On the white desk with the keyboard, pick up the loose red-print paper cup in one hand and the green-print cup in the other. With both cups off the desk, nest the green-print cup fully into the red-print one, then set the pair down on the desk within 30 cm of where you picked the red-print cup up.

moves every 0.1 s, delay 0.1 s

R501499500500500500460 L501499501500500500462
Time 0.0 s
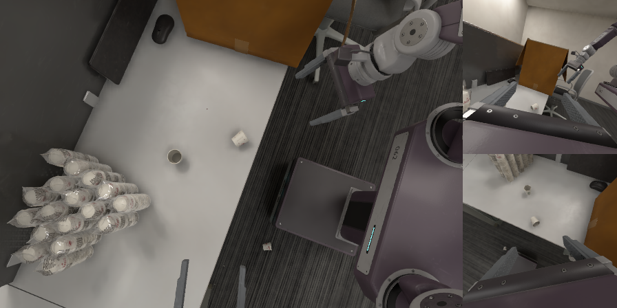C582 R544657305457590494472493596110e608546289 L489646212510507599599496490110e526599164

R499503500500500500460 L499503505499499500500
R494509500500499501460 L495510513497497501500
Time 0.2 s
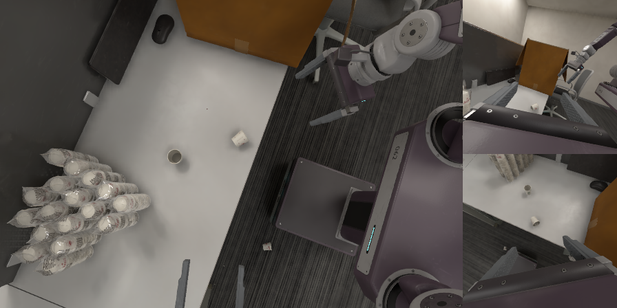C582 R544657305457590494473493596110e608546289 L489647212510507599599496491089e526599164

R489516499499498501461 L490519523495495501500
R485520498499497501500 L485527532492492501500
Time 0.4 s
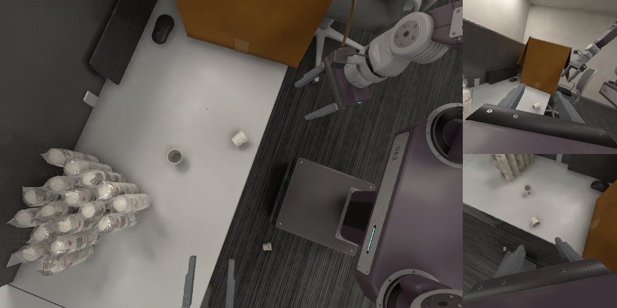C582 R542660305457590494472493596066e605547290 L488650215507510599600496493072e526599165

R481525497499495502500 L481532538490488501500
R478529496498494503500 L479534540487486500500
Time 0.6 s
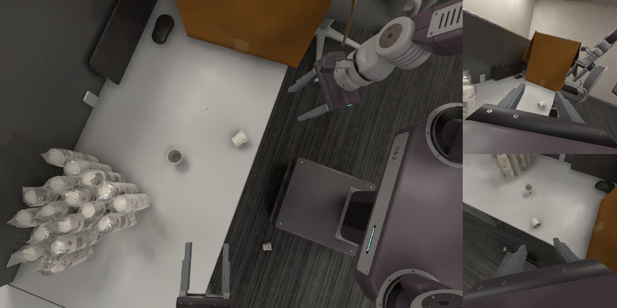C582 R539665304457590492469494595066e600549293 L484656223501515599600497500072e524599168

R477532496497493503500 L479536540485484499500
R476532496497493503500 L479536539484483499500
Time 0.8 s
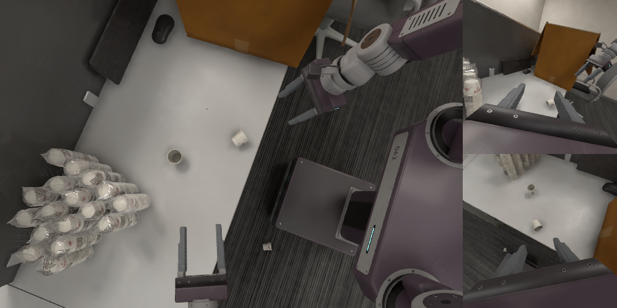C582 R534672303456589488465495593066e592553297 L479663231491524597599497510072e523597174

R476532495497492504500 L480536538484482498500
R475532494497492504500 L480536537483482497500
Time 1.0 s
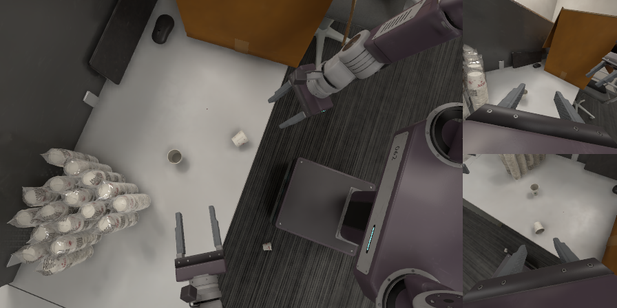C582 R528679302455588484460496592066e584559301 L474671240479535591597498523072e522594180

R476532494497492503500 L480536537484483496500
R477532494497493503500 L480536537485483495500
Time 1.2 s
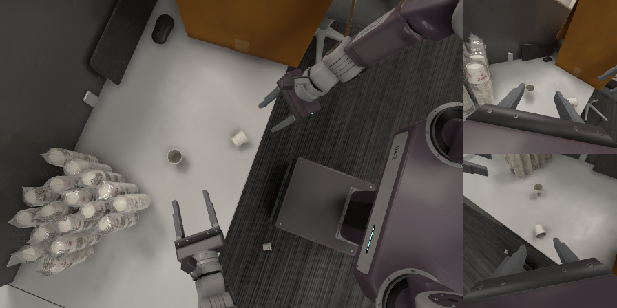C582 R523686301454586479454497589066e577566304 L470679248470546584594499535072e522593189

R479531493497494502500 L481536536486484494500
R481528493498495502500 L481534535488486494500
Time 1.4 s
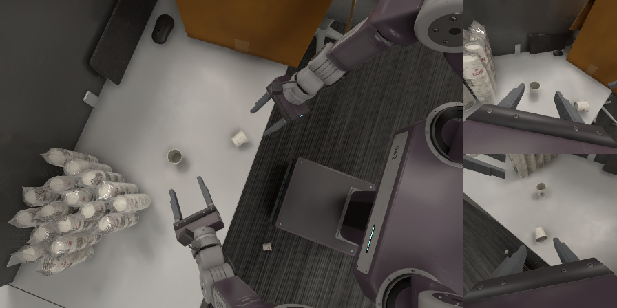C582 R518693300454585475450499587066e571574306 L466687256463555575589499545072e522593198

R484523493498496502500 L482531531490488496500
R487520492499497502500 L484527527493490497500
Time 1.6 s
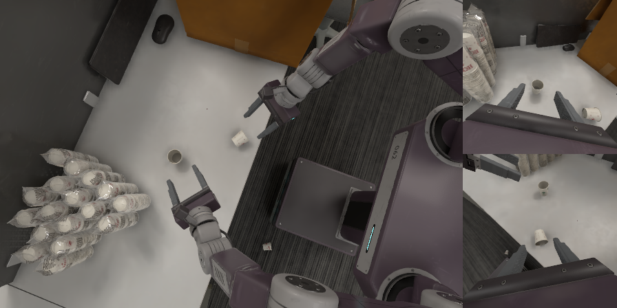C582 R514699298455585472447500585066e566581308 L461695263459562567585499553072e522597207

R491516493499498501500 L487522521496494498500
R493513495 L489516515
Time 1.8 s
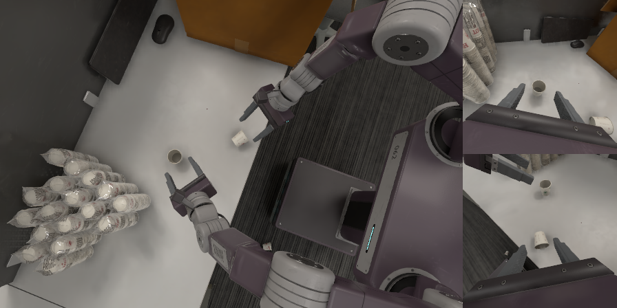C582 R511704297455584470445500584066e564586308 L458700269457566561581499558072e523602214

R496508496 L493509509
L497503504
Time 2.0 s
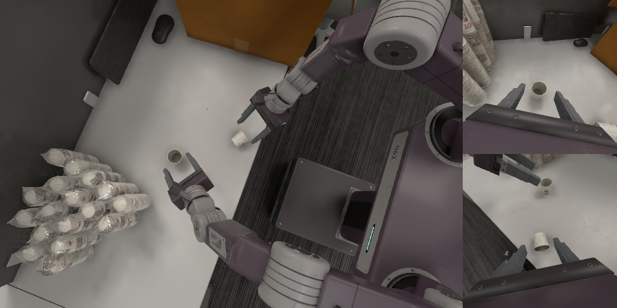C582 R510706296455584469445501583066e562589308 L456704271457567560581499559072e523607216

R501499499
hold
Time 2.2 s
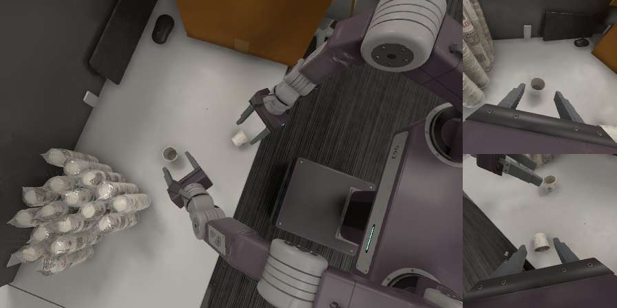C582 R510707296455584470445501583066e561590307 L456704272456567560581500559072e523608217

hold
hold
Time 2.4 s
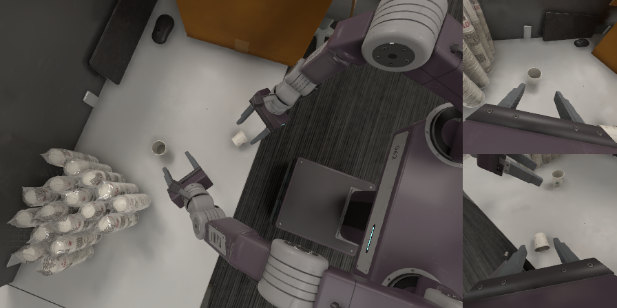C582 R510707296455584470445500583066e561590307 L456704272456567560581500559072e523609217

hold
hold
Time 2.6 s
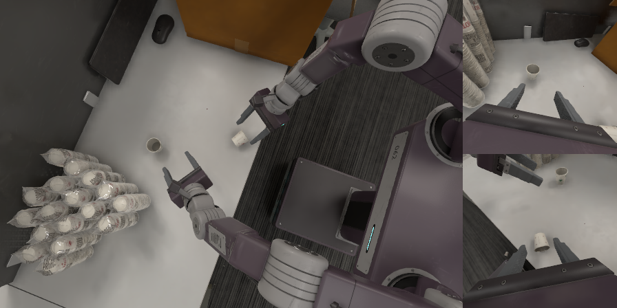C582 R510707296455584470445500583066e561590307 L456704272456567560581500559072e523609217

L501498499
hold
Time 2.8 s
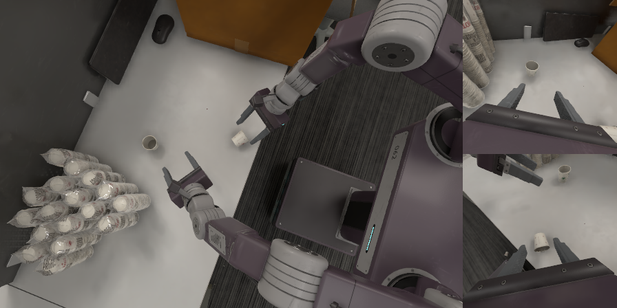C582 R510707296455584470445500583066e561590307 L456704272456567560581500559072e523609217

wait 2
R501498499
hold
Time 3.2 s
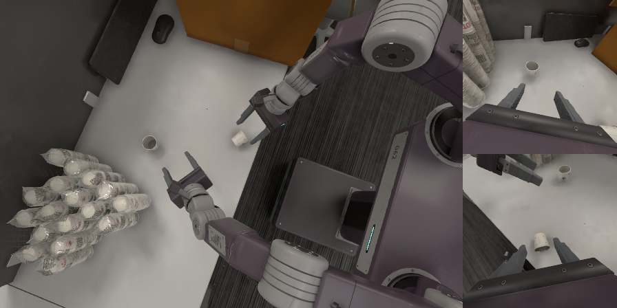C582 R510707296455584470445500583066e561590307 L455704272456567560581500559072e523608217

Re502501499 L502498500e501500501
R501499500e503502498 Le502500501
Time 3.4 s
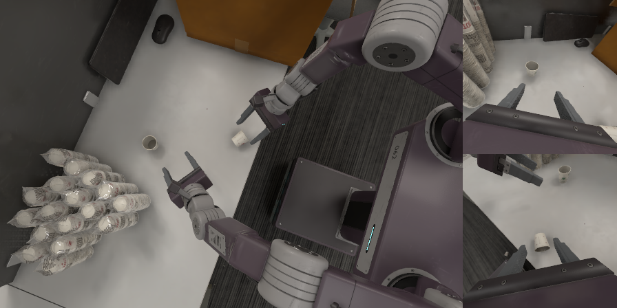C582 R510706296455584470445500583066e562589307 L455704272456567560581500559072e523608217

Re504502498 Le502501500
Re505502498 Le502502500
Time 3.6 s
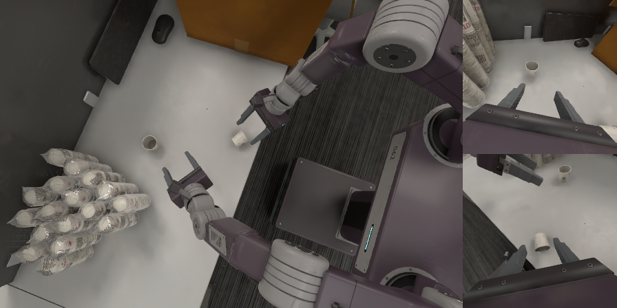C582 R510706296455584470445500583066e562590307 L456704272456567560581500559072e523608217

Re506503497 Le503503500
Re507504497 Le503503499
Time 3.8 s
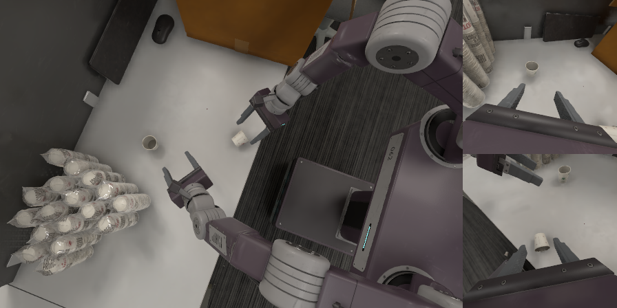C582 R510706296455584470445500583066e563590307 L456704272456567560581500559072e524609217

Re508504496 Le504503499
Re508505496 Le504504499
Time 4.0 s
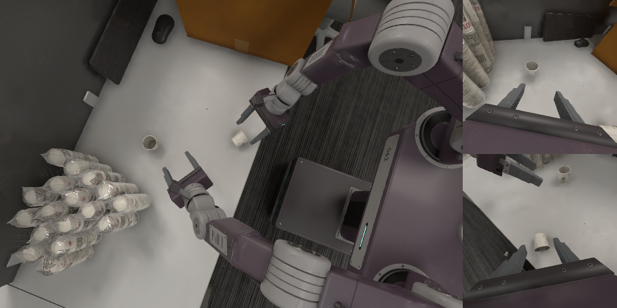C582 R510706296454584470445500583066e565591306 L456704272456567560581500559072e524609217

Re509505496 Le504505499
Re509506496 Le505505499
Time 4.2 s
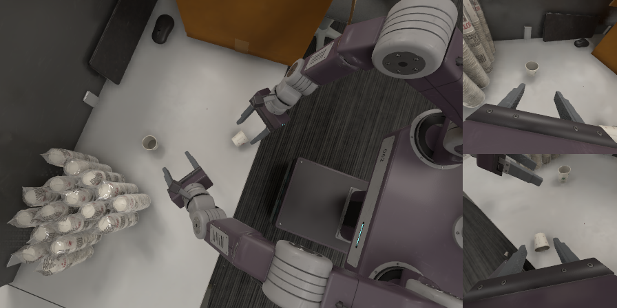C582 R510706296454584470445500584066e567592305 L456704272456567560581500559072e525610216

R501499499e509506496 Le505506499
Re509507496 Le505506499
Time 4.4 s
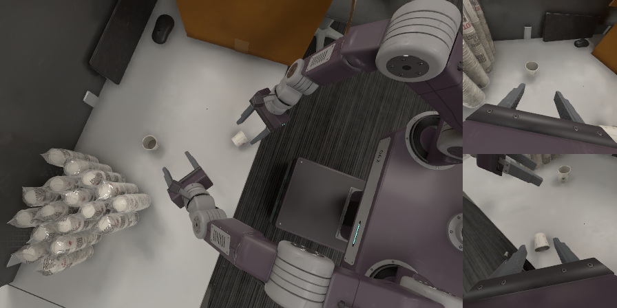C582 R510706296454584470445500583066e569593304 L456704272456567560581500559072e526611216

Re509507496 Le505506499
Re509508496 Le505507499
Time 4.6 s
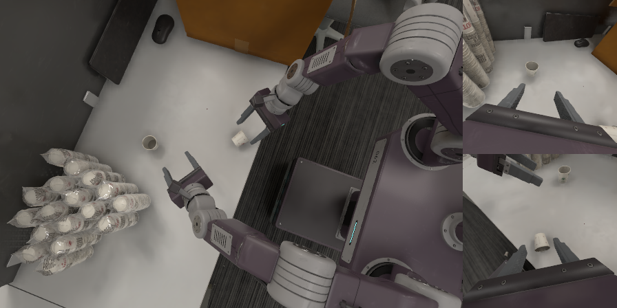C582 R510706296454584470445500583066e571594303 L456704272456567560581500559072e527612216

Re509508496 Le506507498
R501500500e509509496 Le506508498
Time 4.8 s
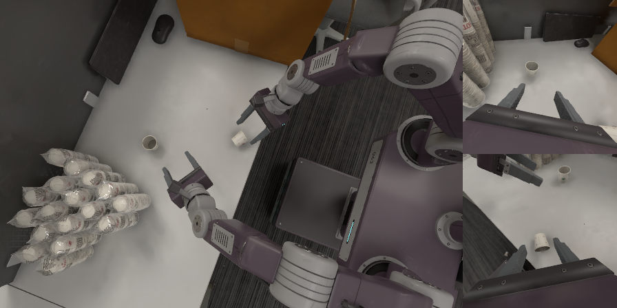C582 R510706296454584470445500583066e573595302 L456704272456567560581500559072e528613215

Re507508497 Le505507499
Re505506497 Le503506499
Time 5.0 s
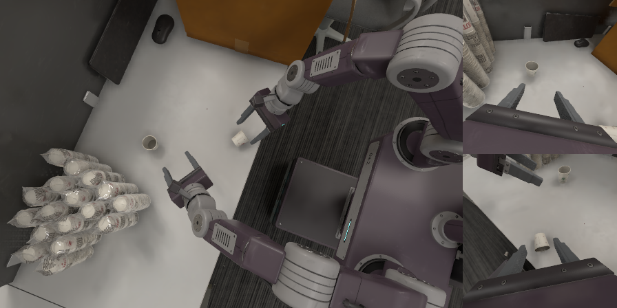C582 R510706296454584470445500583066e575597301 L456704272456567560581500559072e530614215

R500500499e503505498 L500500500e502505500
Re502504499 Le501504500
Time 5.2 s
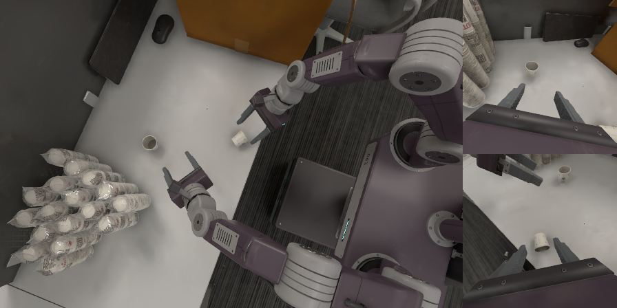C582 R510706296455584470445500583066e576598301 L456704272456567560581500559072e530615214

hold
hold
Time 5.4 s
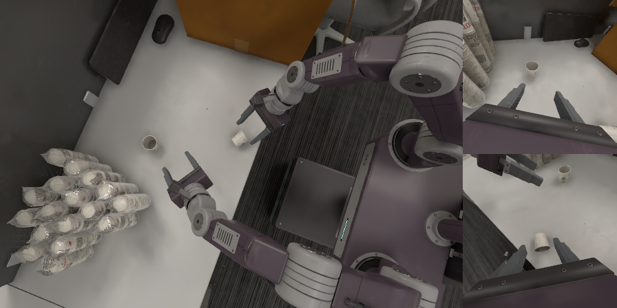C582 R510706296455584470445500583066e577599300 L456704272456567560581500559072e531616214

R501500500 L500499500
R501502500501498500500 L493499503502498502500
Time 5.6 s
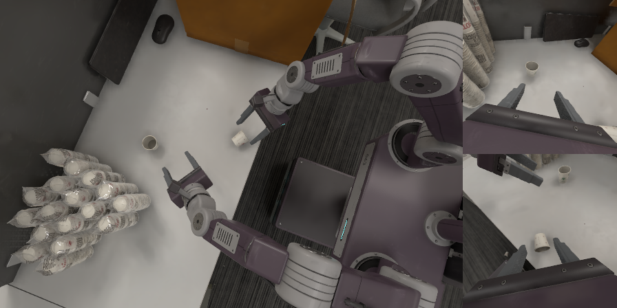C582 R510706296455584470445500583066e577599300 L456704272456567560581500559072e531616214

R500504500501497500500 L485499508505496504500
L477500513508495507500
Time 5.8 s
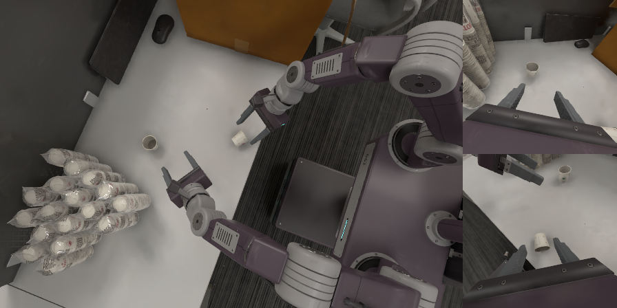C582 R510707296455584470444500583066e577599301 L454704273455566560580500560072e530617215

L472499515511493510500
L472498515512492510500
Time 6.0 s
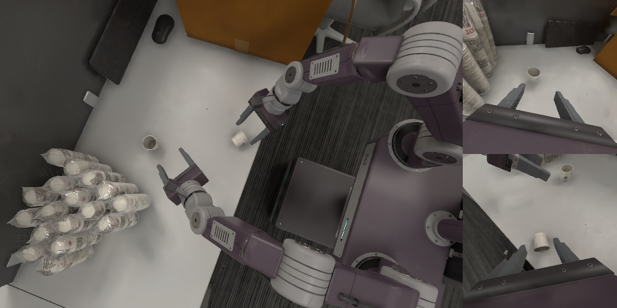C582 R509708296456584469443500582066e576600301 L450704275450560562578500563072e529621216

L475499513510493510500
L481501512507495507500
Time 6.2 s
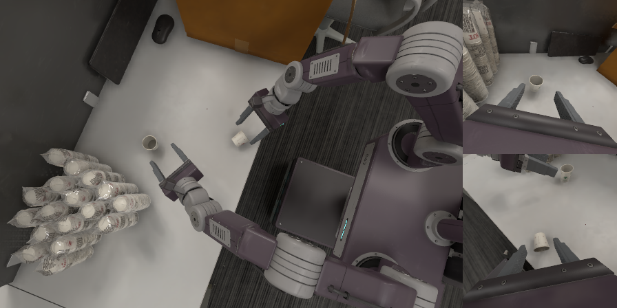C582 R509708296455584469443500582066e576600301 L443704279443551564574500567072e527626217

L486503510504497505500
L493501505
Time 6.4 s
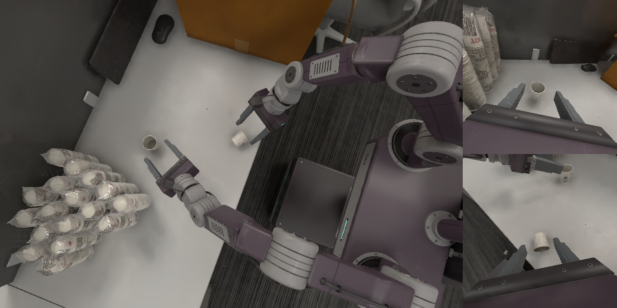C582 R509707296455584469443500582066e576600301 L439704281438545564572500569072e526632219

hold
hold
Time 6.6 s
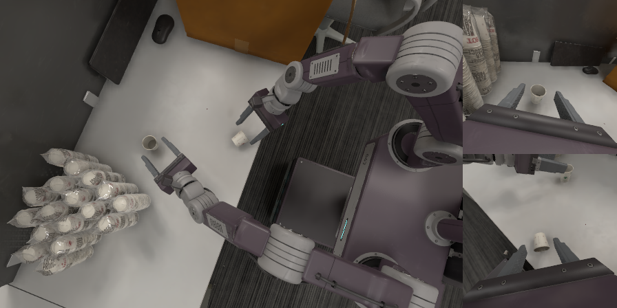C582 R509708296455584469443500582066e576600301 L437705283437543564571500570072e526634220

hold
R498506497 L494504506
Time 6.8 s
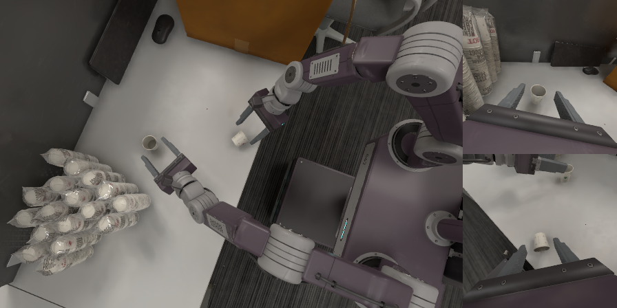C582 R509707296455584469443500582066e576600301 L437705283436543564571500570072e526634220

R494512494 L488510512501500500500
R491516493 L485514515
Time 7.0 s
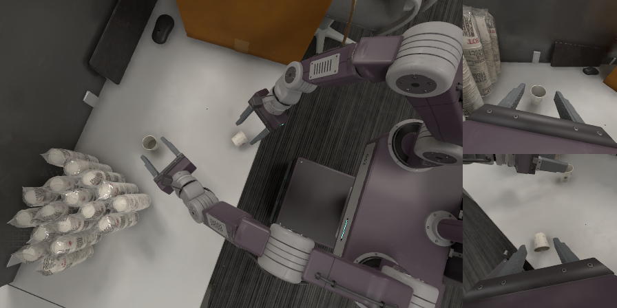C582 R509708295455584469443500582066e575601301 L436705284436543564571501570072e525636220

R490517492 L486514515
R491516492 L490511512
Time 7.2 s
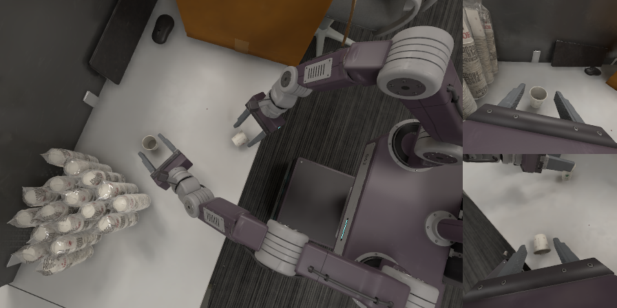C582 R507712294456584469443500582066e573603301 L433709287437543565571500570072e525644221

R493514494 L493507507
R495510495500500501500 L496502503
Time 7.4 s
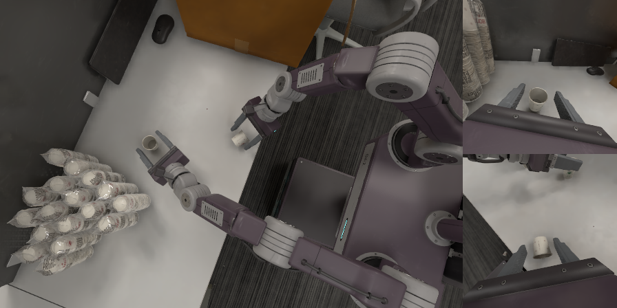C582 R505716292456584469443500582066e570606300 L430712290437543565571500570072e525652222

R497507496
R499503498
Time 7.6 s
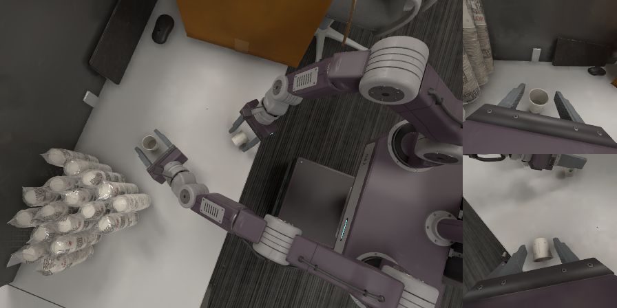C582 R503718291456584469443500582066e568608300 L429712291437543565571500570072e525656223

hold
hold
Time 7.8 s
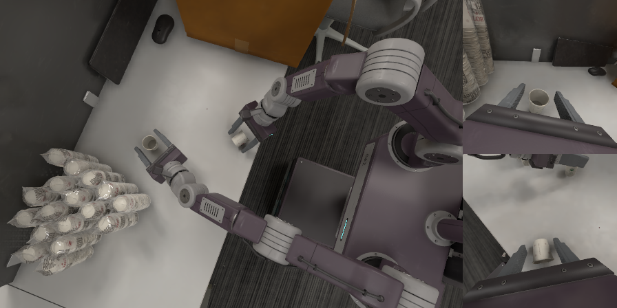C582 R503719291455584469443500582066e567609300 L429712291436542565571500570072e525656223

R500499500
hold
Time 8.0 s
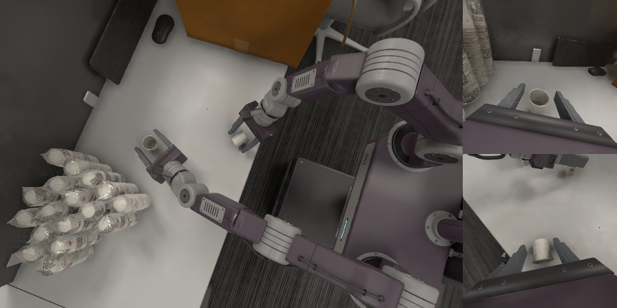C582 R503719291455584469443500582066e567609300 L429712291436542565571500570072e525656223

L502499499
L503499499
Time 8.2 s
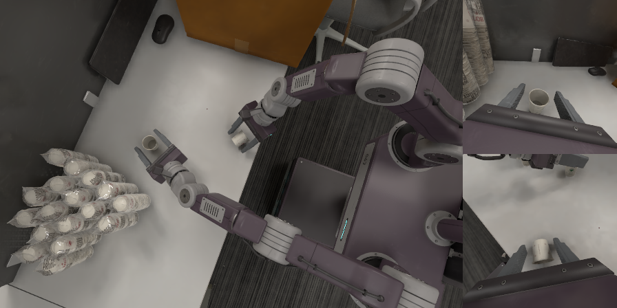C582 R503719291455584469443500582066e567609300 L429712291436542565571500570072e525656223

hold
hold
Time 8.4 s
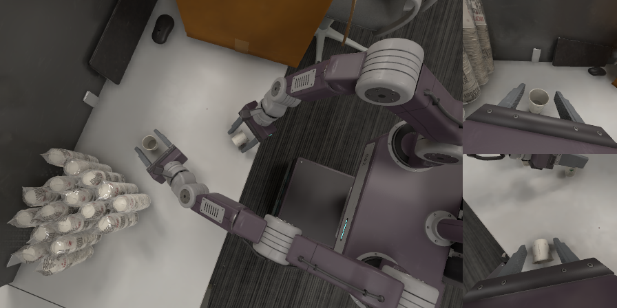C582 R503719291455584469443500582066e567609300 L429712291436542564571500570072e525656223

hold
R501499500500500500474 L502499499500500500476
hold
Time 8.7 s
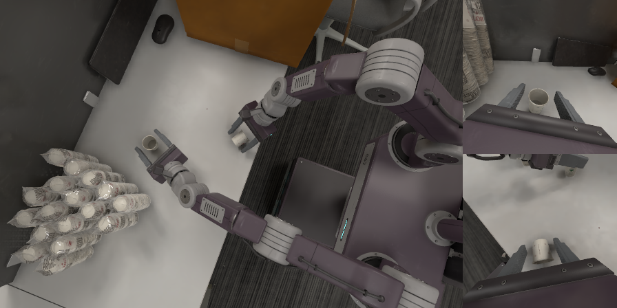C582 R503719291455584469443500582066e567609300 L429712291436542565571500570072e525656223

hold
hold
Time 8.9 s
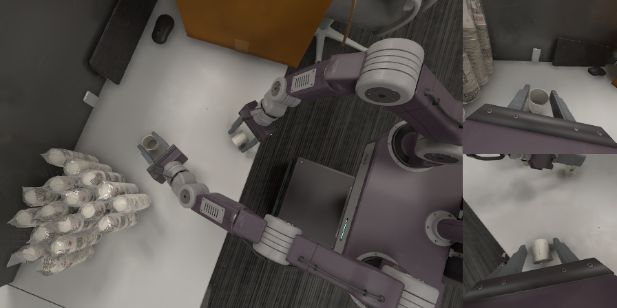C582 R503719291455584469443500582051e567609300 L429712291436542565571500570048e525656223

R501500499
hold
hold
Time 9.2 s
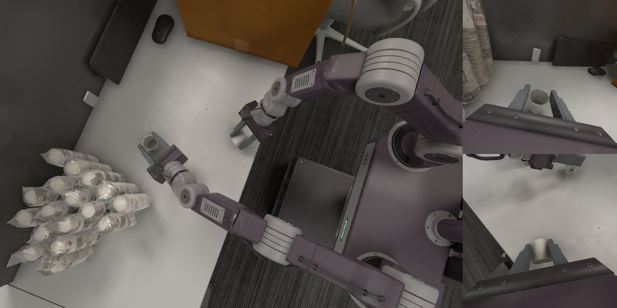C582 R503719291455584469443500582040e567609300 L429712291436542565571500570048e525655223

hold
R501494500502494503500 L503492498
R501488499505487506500 L505485497
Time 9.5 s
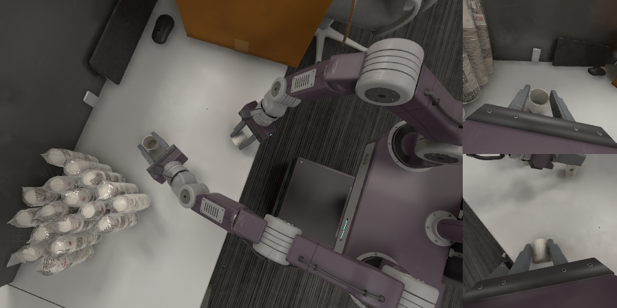C582 R503720291455584469443500582040e567609300 L429712291436542565571500570048e525655223

R501488499510475510500 L508478496
R501491498514465514500 L512474494
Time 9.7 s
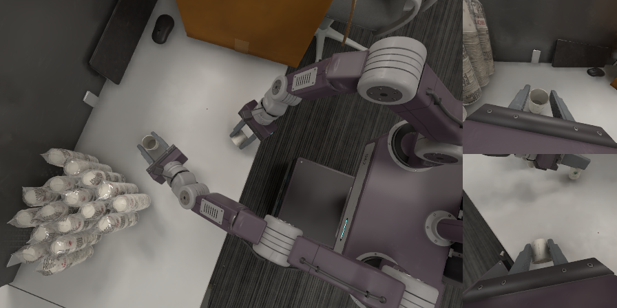C582 R503717291455583468436495576040e568608300 L430710290436542565571500570048e525651223

R500492498516458518500 L519471494500503501500
R501492498517455519500 L525471494499507502500
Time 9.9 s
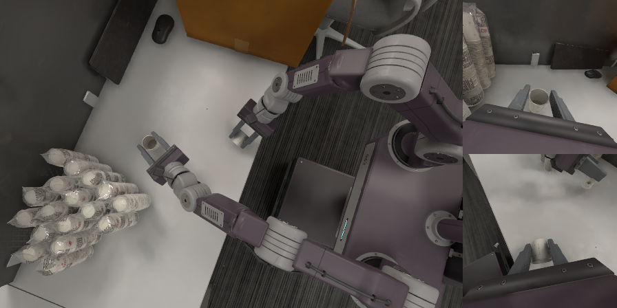C582 R503715291455582465420481557040e569608301 L432705289436542565571500570048e525643222

R501492498517455521500 L532474494498511502500
R500493497517455522500 L537478494498513502500
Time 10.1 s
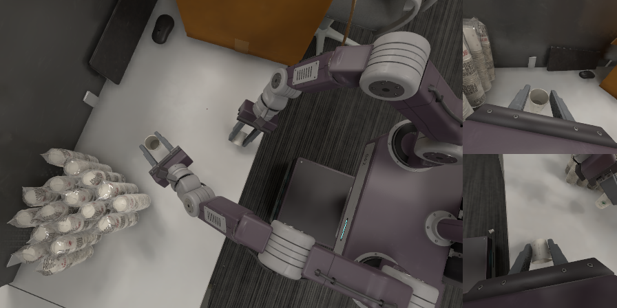C582 R503714290456581460410463525040e569608302 L437699288438541567574501567048e526633221

R500494498517456523500 L540484495498515502500
R500494498516456524500 L541489496498516502500
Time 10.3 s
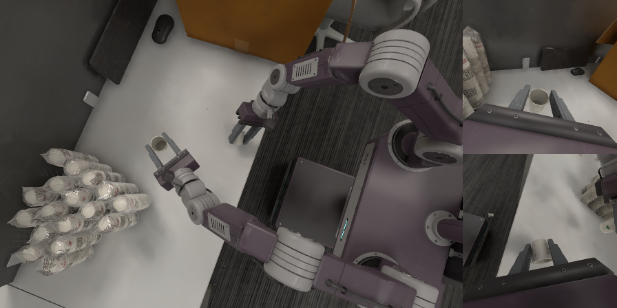C582 R503712290457579456415448490040e569609304 L444694287443541571579504561048e528625219

R500494497516456525500 L543491497498517503500
R499494497515456525500 L543492497498518503500
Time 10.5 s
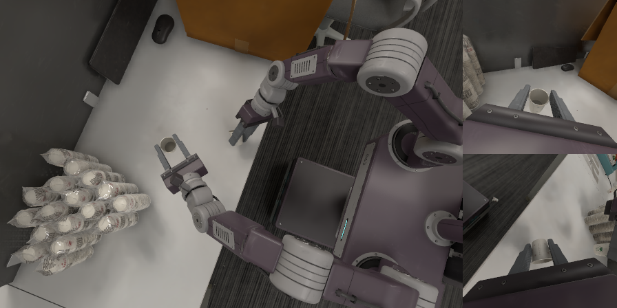C582 R503711289459577452434438458040e569610305 L452691286451541576585506552048e530620216

R499494498515457526500 L543492496498519503500
R499494498514458528500 L543492496499519503500
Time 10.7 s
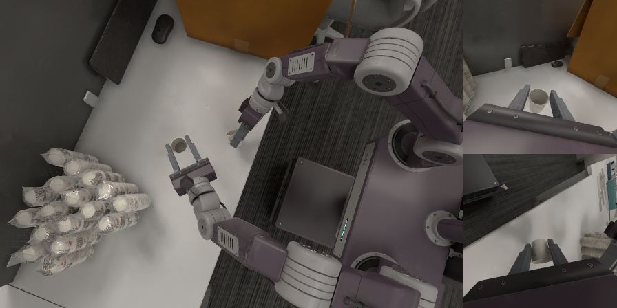C582 R502710289461575447463435434040e568612306 L461690285459541581591510541048e531616214

R499495497513458529500 L544492495499518504500
R498495497513458529500 L544492495499518504500
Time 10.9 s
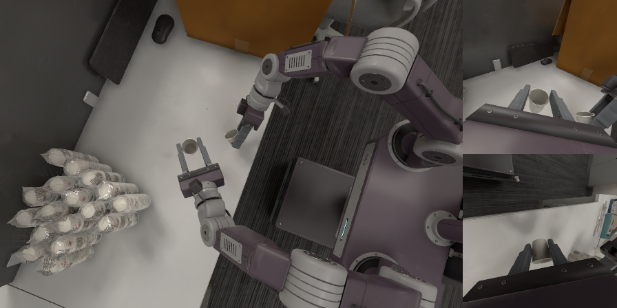C582 R502709289463574443499439421040e567614307 L470688284468541585595512529048e532613212

R497496497512458530500 L543492495499517503500
R497496496511459531500 L541493495499516502500
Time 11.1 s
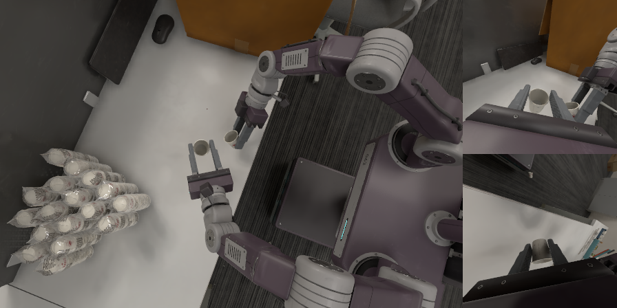C582 R501708288466572439536450421040e566616309 L479686283477541588597516517048e534610210

R497497496510460531500 L537493496500513502500
R496497497509462530500 L534493496500511502500
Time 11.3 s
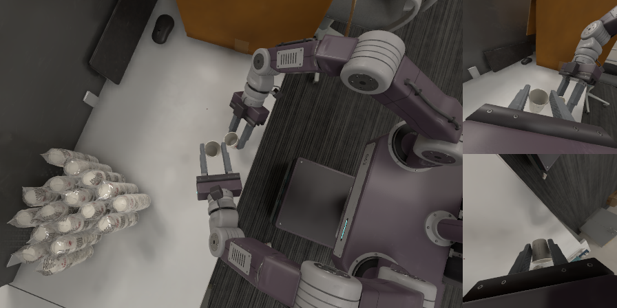C582 R501708287470570435568468434040e565619310 L487685282486541590598518507048e535607209

R496498497507467527500 L530494496500509502500
R497499497506473524500 L525496496500508501500
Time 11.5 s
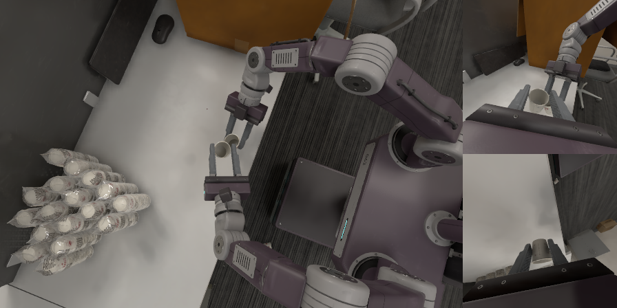C582 R500707287474568431589489456040e563623310 L494683281492541591598520500048e537605208

R497499497504479519500 L520496497500506500500
R497499498503484514500 L515497498500504500500
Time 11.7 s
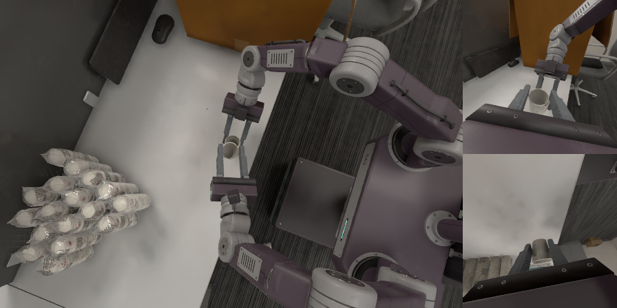C582 R499707286477567429597507475040e562626311 L499682280496541591598521495048e538603207

R499499498501491508500 L510498499
hold
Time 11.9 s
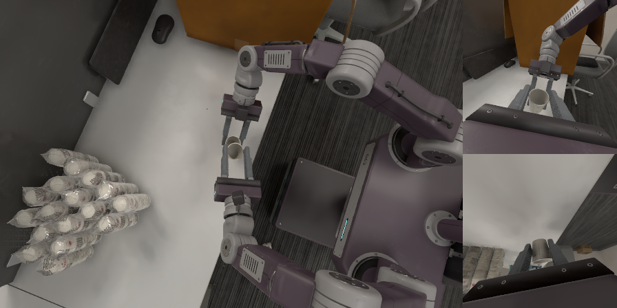C582 R498707286479566428598518488040e561629311 L502682280499541591597521492048e539602207

hold
hold
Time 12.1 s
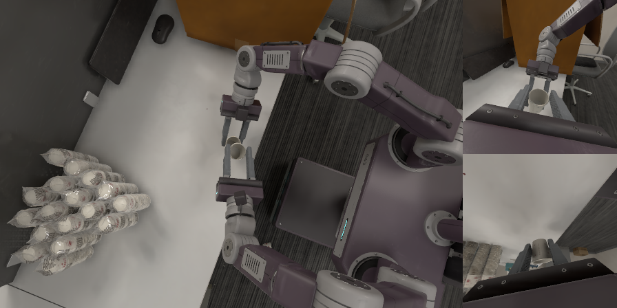C582 R498707285479565427597521491040e561629311 L503682280499541591597521491048e539602207

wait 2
L500499500
hold
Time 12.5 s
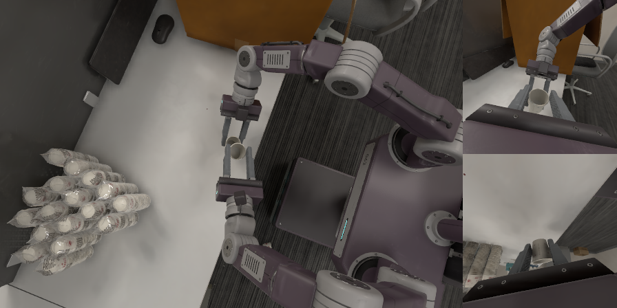C582 R498707286479565427597521490040e561629311 L503682280499541591597521491048e539602207

hold
hold
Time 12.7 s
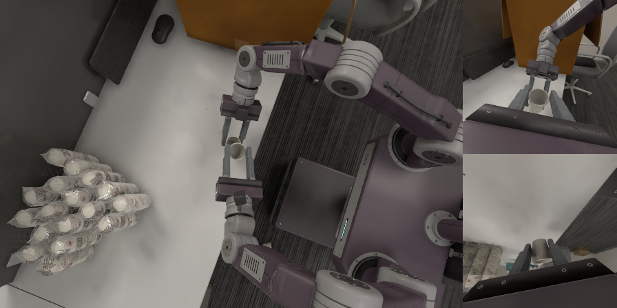C582 R498707286479565427597521490040e561629311 L503682280499541591597521491048e539602207

L500501506
L500502513499500501500
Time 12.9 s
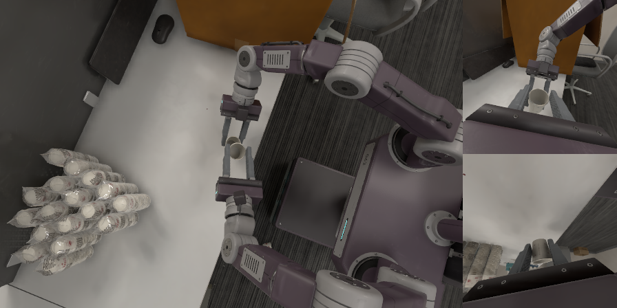C582 R498707286479565427597521490040e561629311 L503682280499541591597521491048e539602207

L501504516
L501505514499499500500
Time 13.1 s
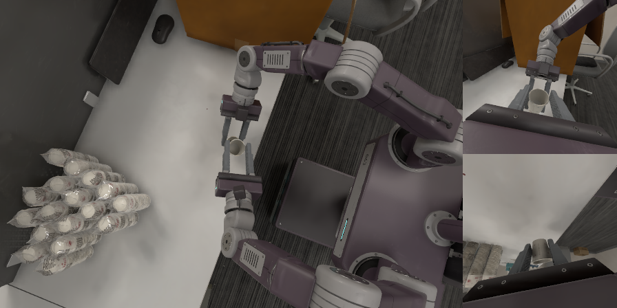C582 R498707286479565427597521490040e561629311 L503683283499542591597521491048e539603209

L499509510
L498513506
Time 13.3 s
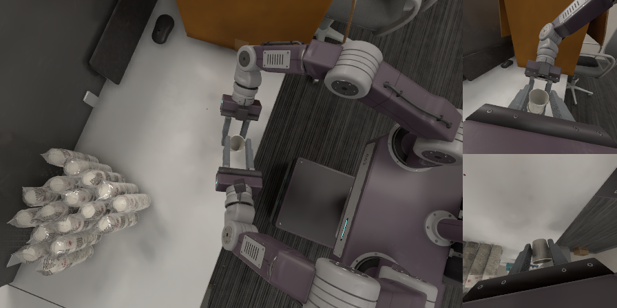C582 R498707286479565427597521490040e561629311 L503684286499542591597521491048e539603211

L497515503
L497515501
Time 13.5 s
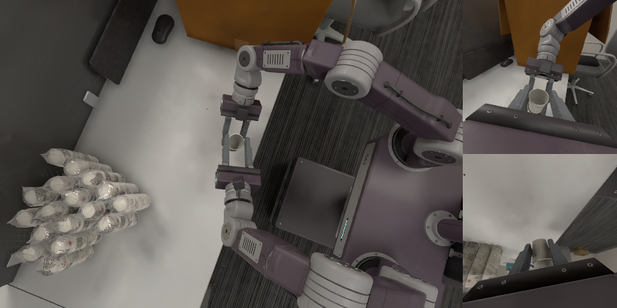C582 R498707286479565427597521490040e561629311 L502687288499542591597521491048e537606212

L498515499
L498513499
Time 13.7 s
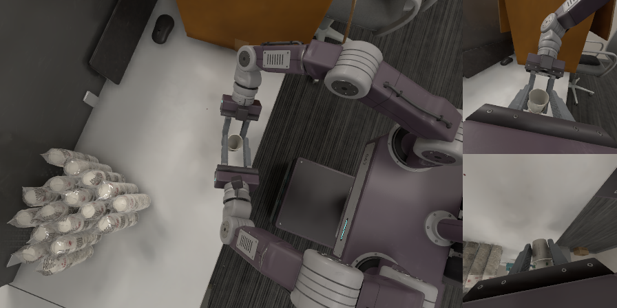C582 R498707286479565427597521490040e561629311 L501691288499542591597521491048e536608213

L498510499
L499508499
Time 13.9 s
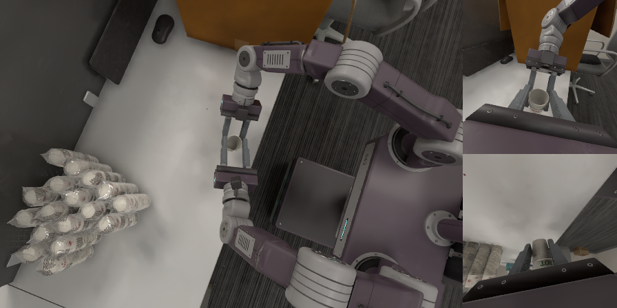C582 R498707286479565427597521490040e561629311 L501694288499542591597521491048e534611214

hold
hold
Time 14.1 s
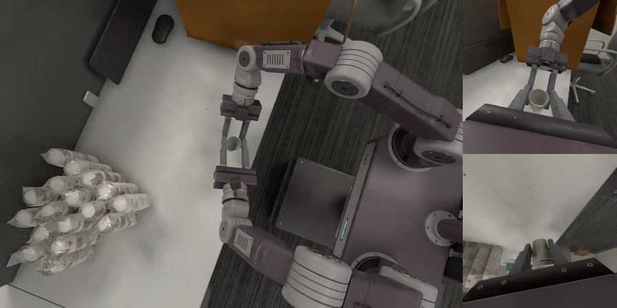C582 R498707286479565427597521490040e561629311 L500695288499542591597521491048e533612214

hold
L500499500500500501514
hold
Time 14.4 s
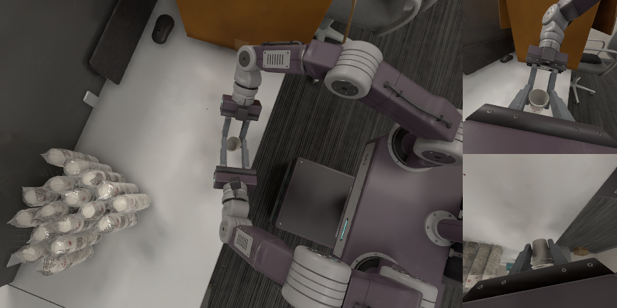C582 R498707286479565427597521490040e561629311 L500695288499542591597521492048e533612214

hold
hold
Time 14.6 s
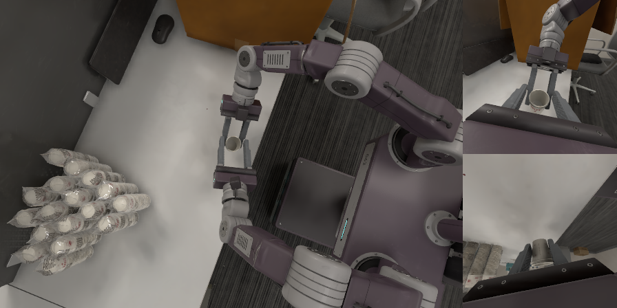C582 R498707286479565427597521490040e561629311 L500695288499542591597522491062e533612214

L502497494
L502492484
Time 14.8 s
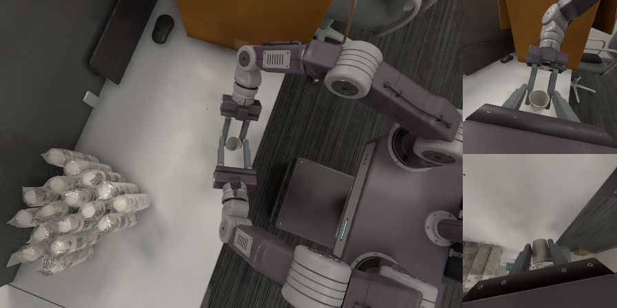C582 R498707286479565427597521490040e561629311 L500695288499542591597522492062e533612214

R501503499500505498500 L501486473
R500511499499513494500 L501480465
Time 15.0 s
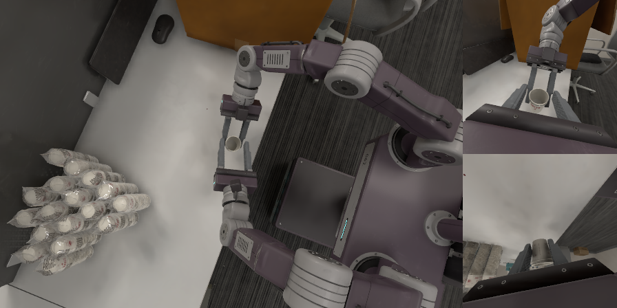C582 R498707286479565427597521490040e561629311 L500694285498542591597522492062e533611212

R500518499498520490500 L502477462
R500522500497524487500 L502477464
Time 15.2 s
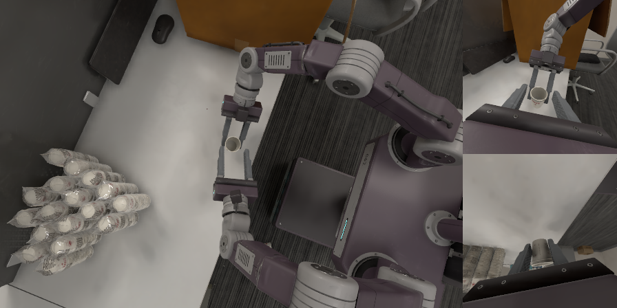C582 R498709285475566429597517482040e562628311 L500690278498542591597522492062e534607207

R500522500498522489500 L501481469
R501520500499514493500 L501485476
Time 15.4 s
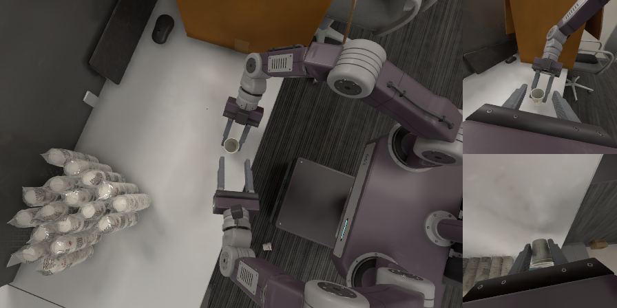C582 R497714285469566432593507465040e562627310 L500685270498542591597522492062e537603202

R501516500500507496500 L501490484
R501511501
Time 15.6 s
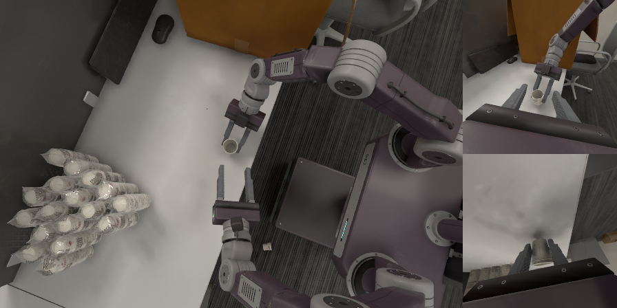C582 R497718285465568435589501454040e562627310 L500682264498542591597522492062e538601198

R500506500 L501498499
R501502500
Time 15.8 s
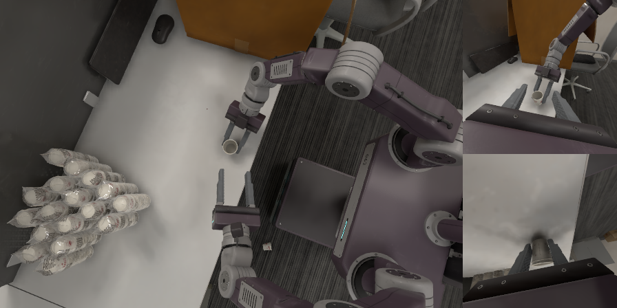C582 R497721285465568436588500452041e561629310 L500681263498542591597522492062e539601197

hold
R501500500
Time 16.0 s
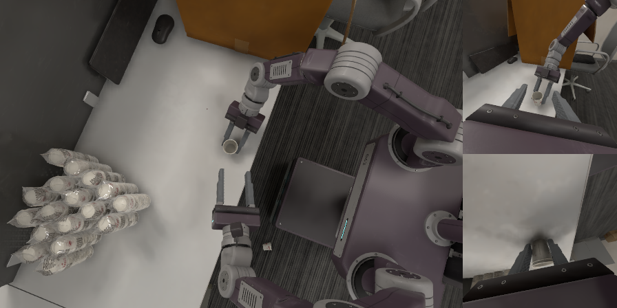C582 R497722286465568436588500452041e561629310 L500681263498542591597522492062e539601197

hold
hold
R501499500500500500524
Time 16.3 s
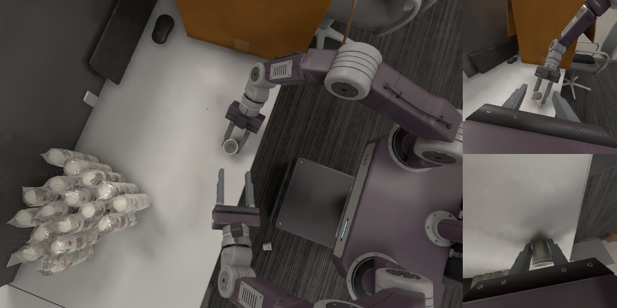C582 R497722286465568436588500452040e561629310 L500681263499542591597522492062e539601197

hold
hold
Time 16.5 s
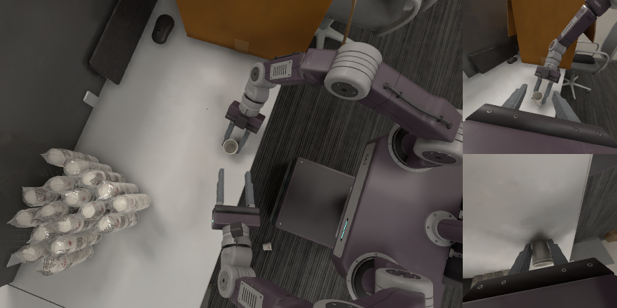C582 R497722286465568436588500452041e561629310 L500681263499542591597522492062e539601197

hold
hold
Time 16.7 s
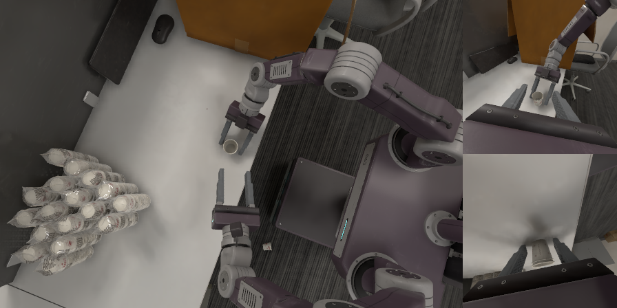C582 R497722286465568436588500452064e561629310 L500681263499542591597522492062e539601197

hold
R502496503
R506489509
R509479515
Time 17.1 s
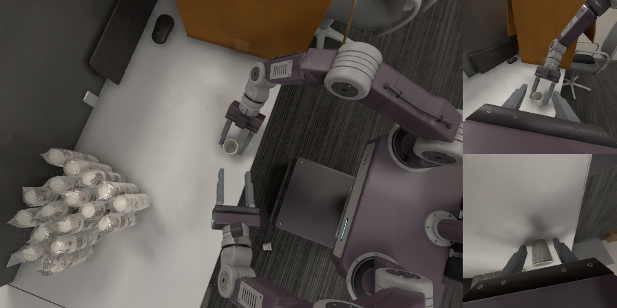C582 R498721286465568436588500452064e561629310 L500681263499542591597522492062e539601197

R511470518
R511466517
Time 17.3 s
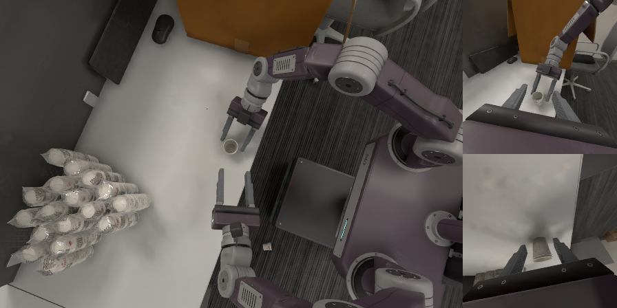C582 R499718289465568436588500452064e563626312 L500681263499542591597522492062e539601197

R509466515
R507470511
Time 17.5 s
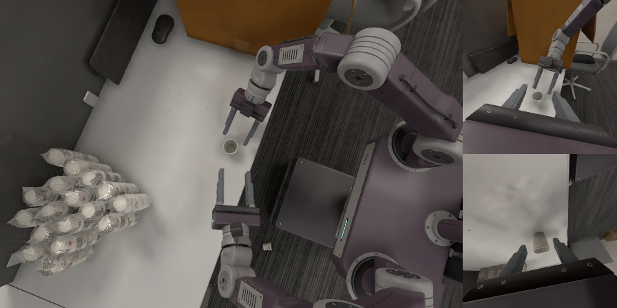C582 R502710293465568436588500452064e566621313 L500681263499542591597522491062e539601197

R505476508
R503484504
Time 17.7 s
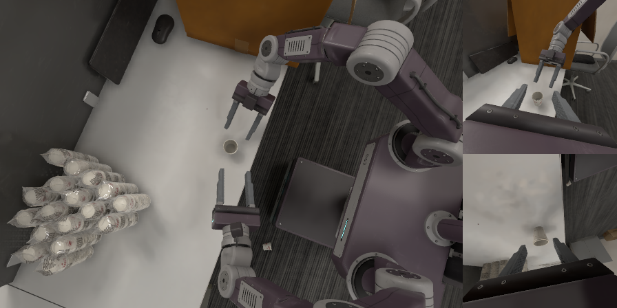C582 R503704296465568436588500452064e569617314 L500681263499542591597522491062e539601197

hold
R501498500
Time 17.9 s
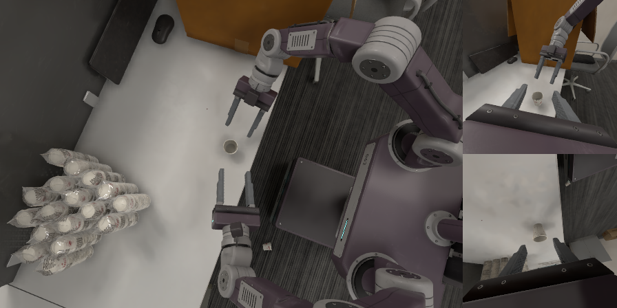C582 R503700297465568436588500452064e570615314 L500681263499542591597522491062e539601197

hold
hold
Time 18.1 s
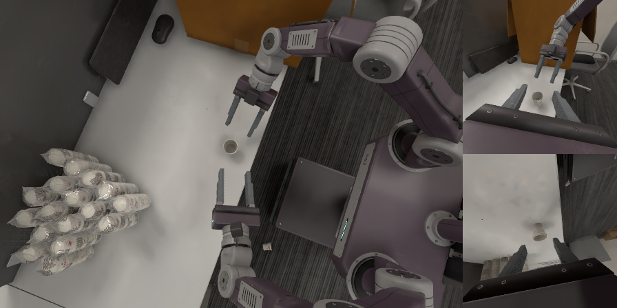C582 R503700297465568436588500452064e570615314 L500681263499542591597522492062e539601197

hold
hold
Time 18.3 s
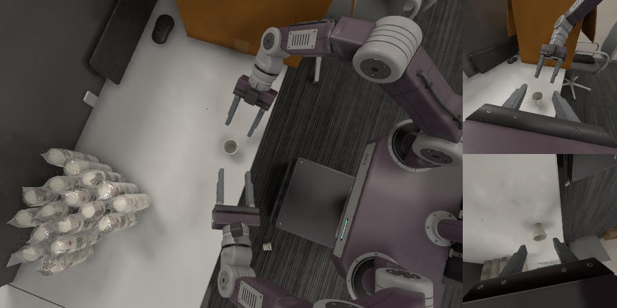C582 R504700297465568436588500452064e570615314 L500681263499542591597522492062e539601197

hold
hold
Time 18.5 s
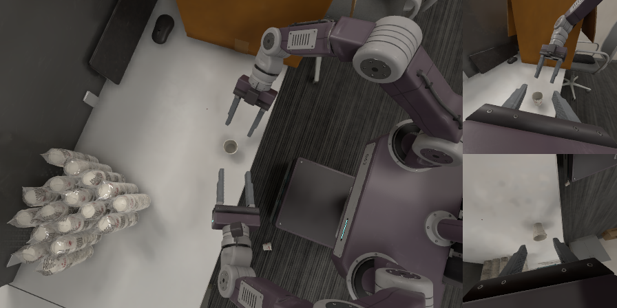C582 R504700297465568436588500452064e570615314 L500681263499542591597522492062e539601197

hold
hold
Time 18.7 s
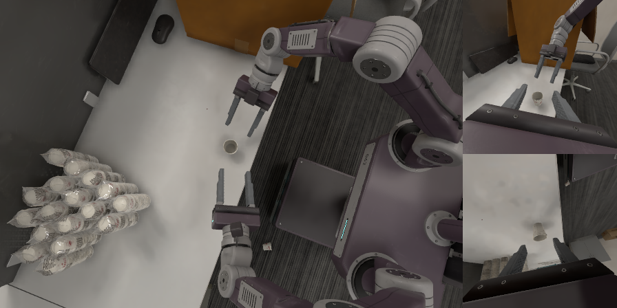C582 R504700297465568436588500452064e570615314 L500681263499542591597522492062e539601197

done
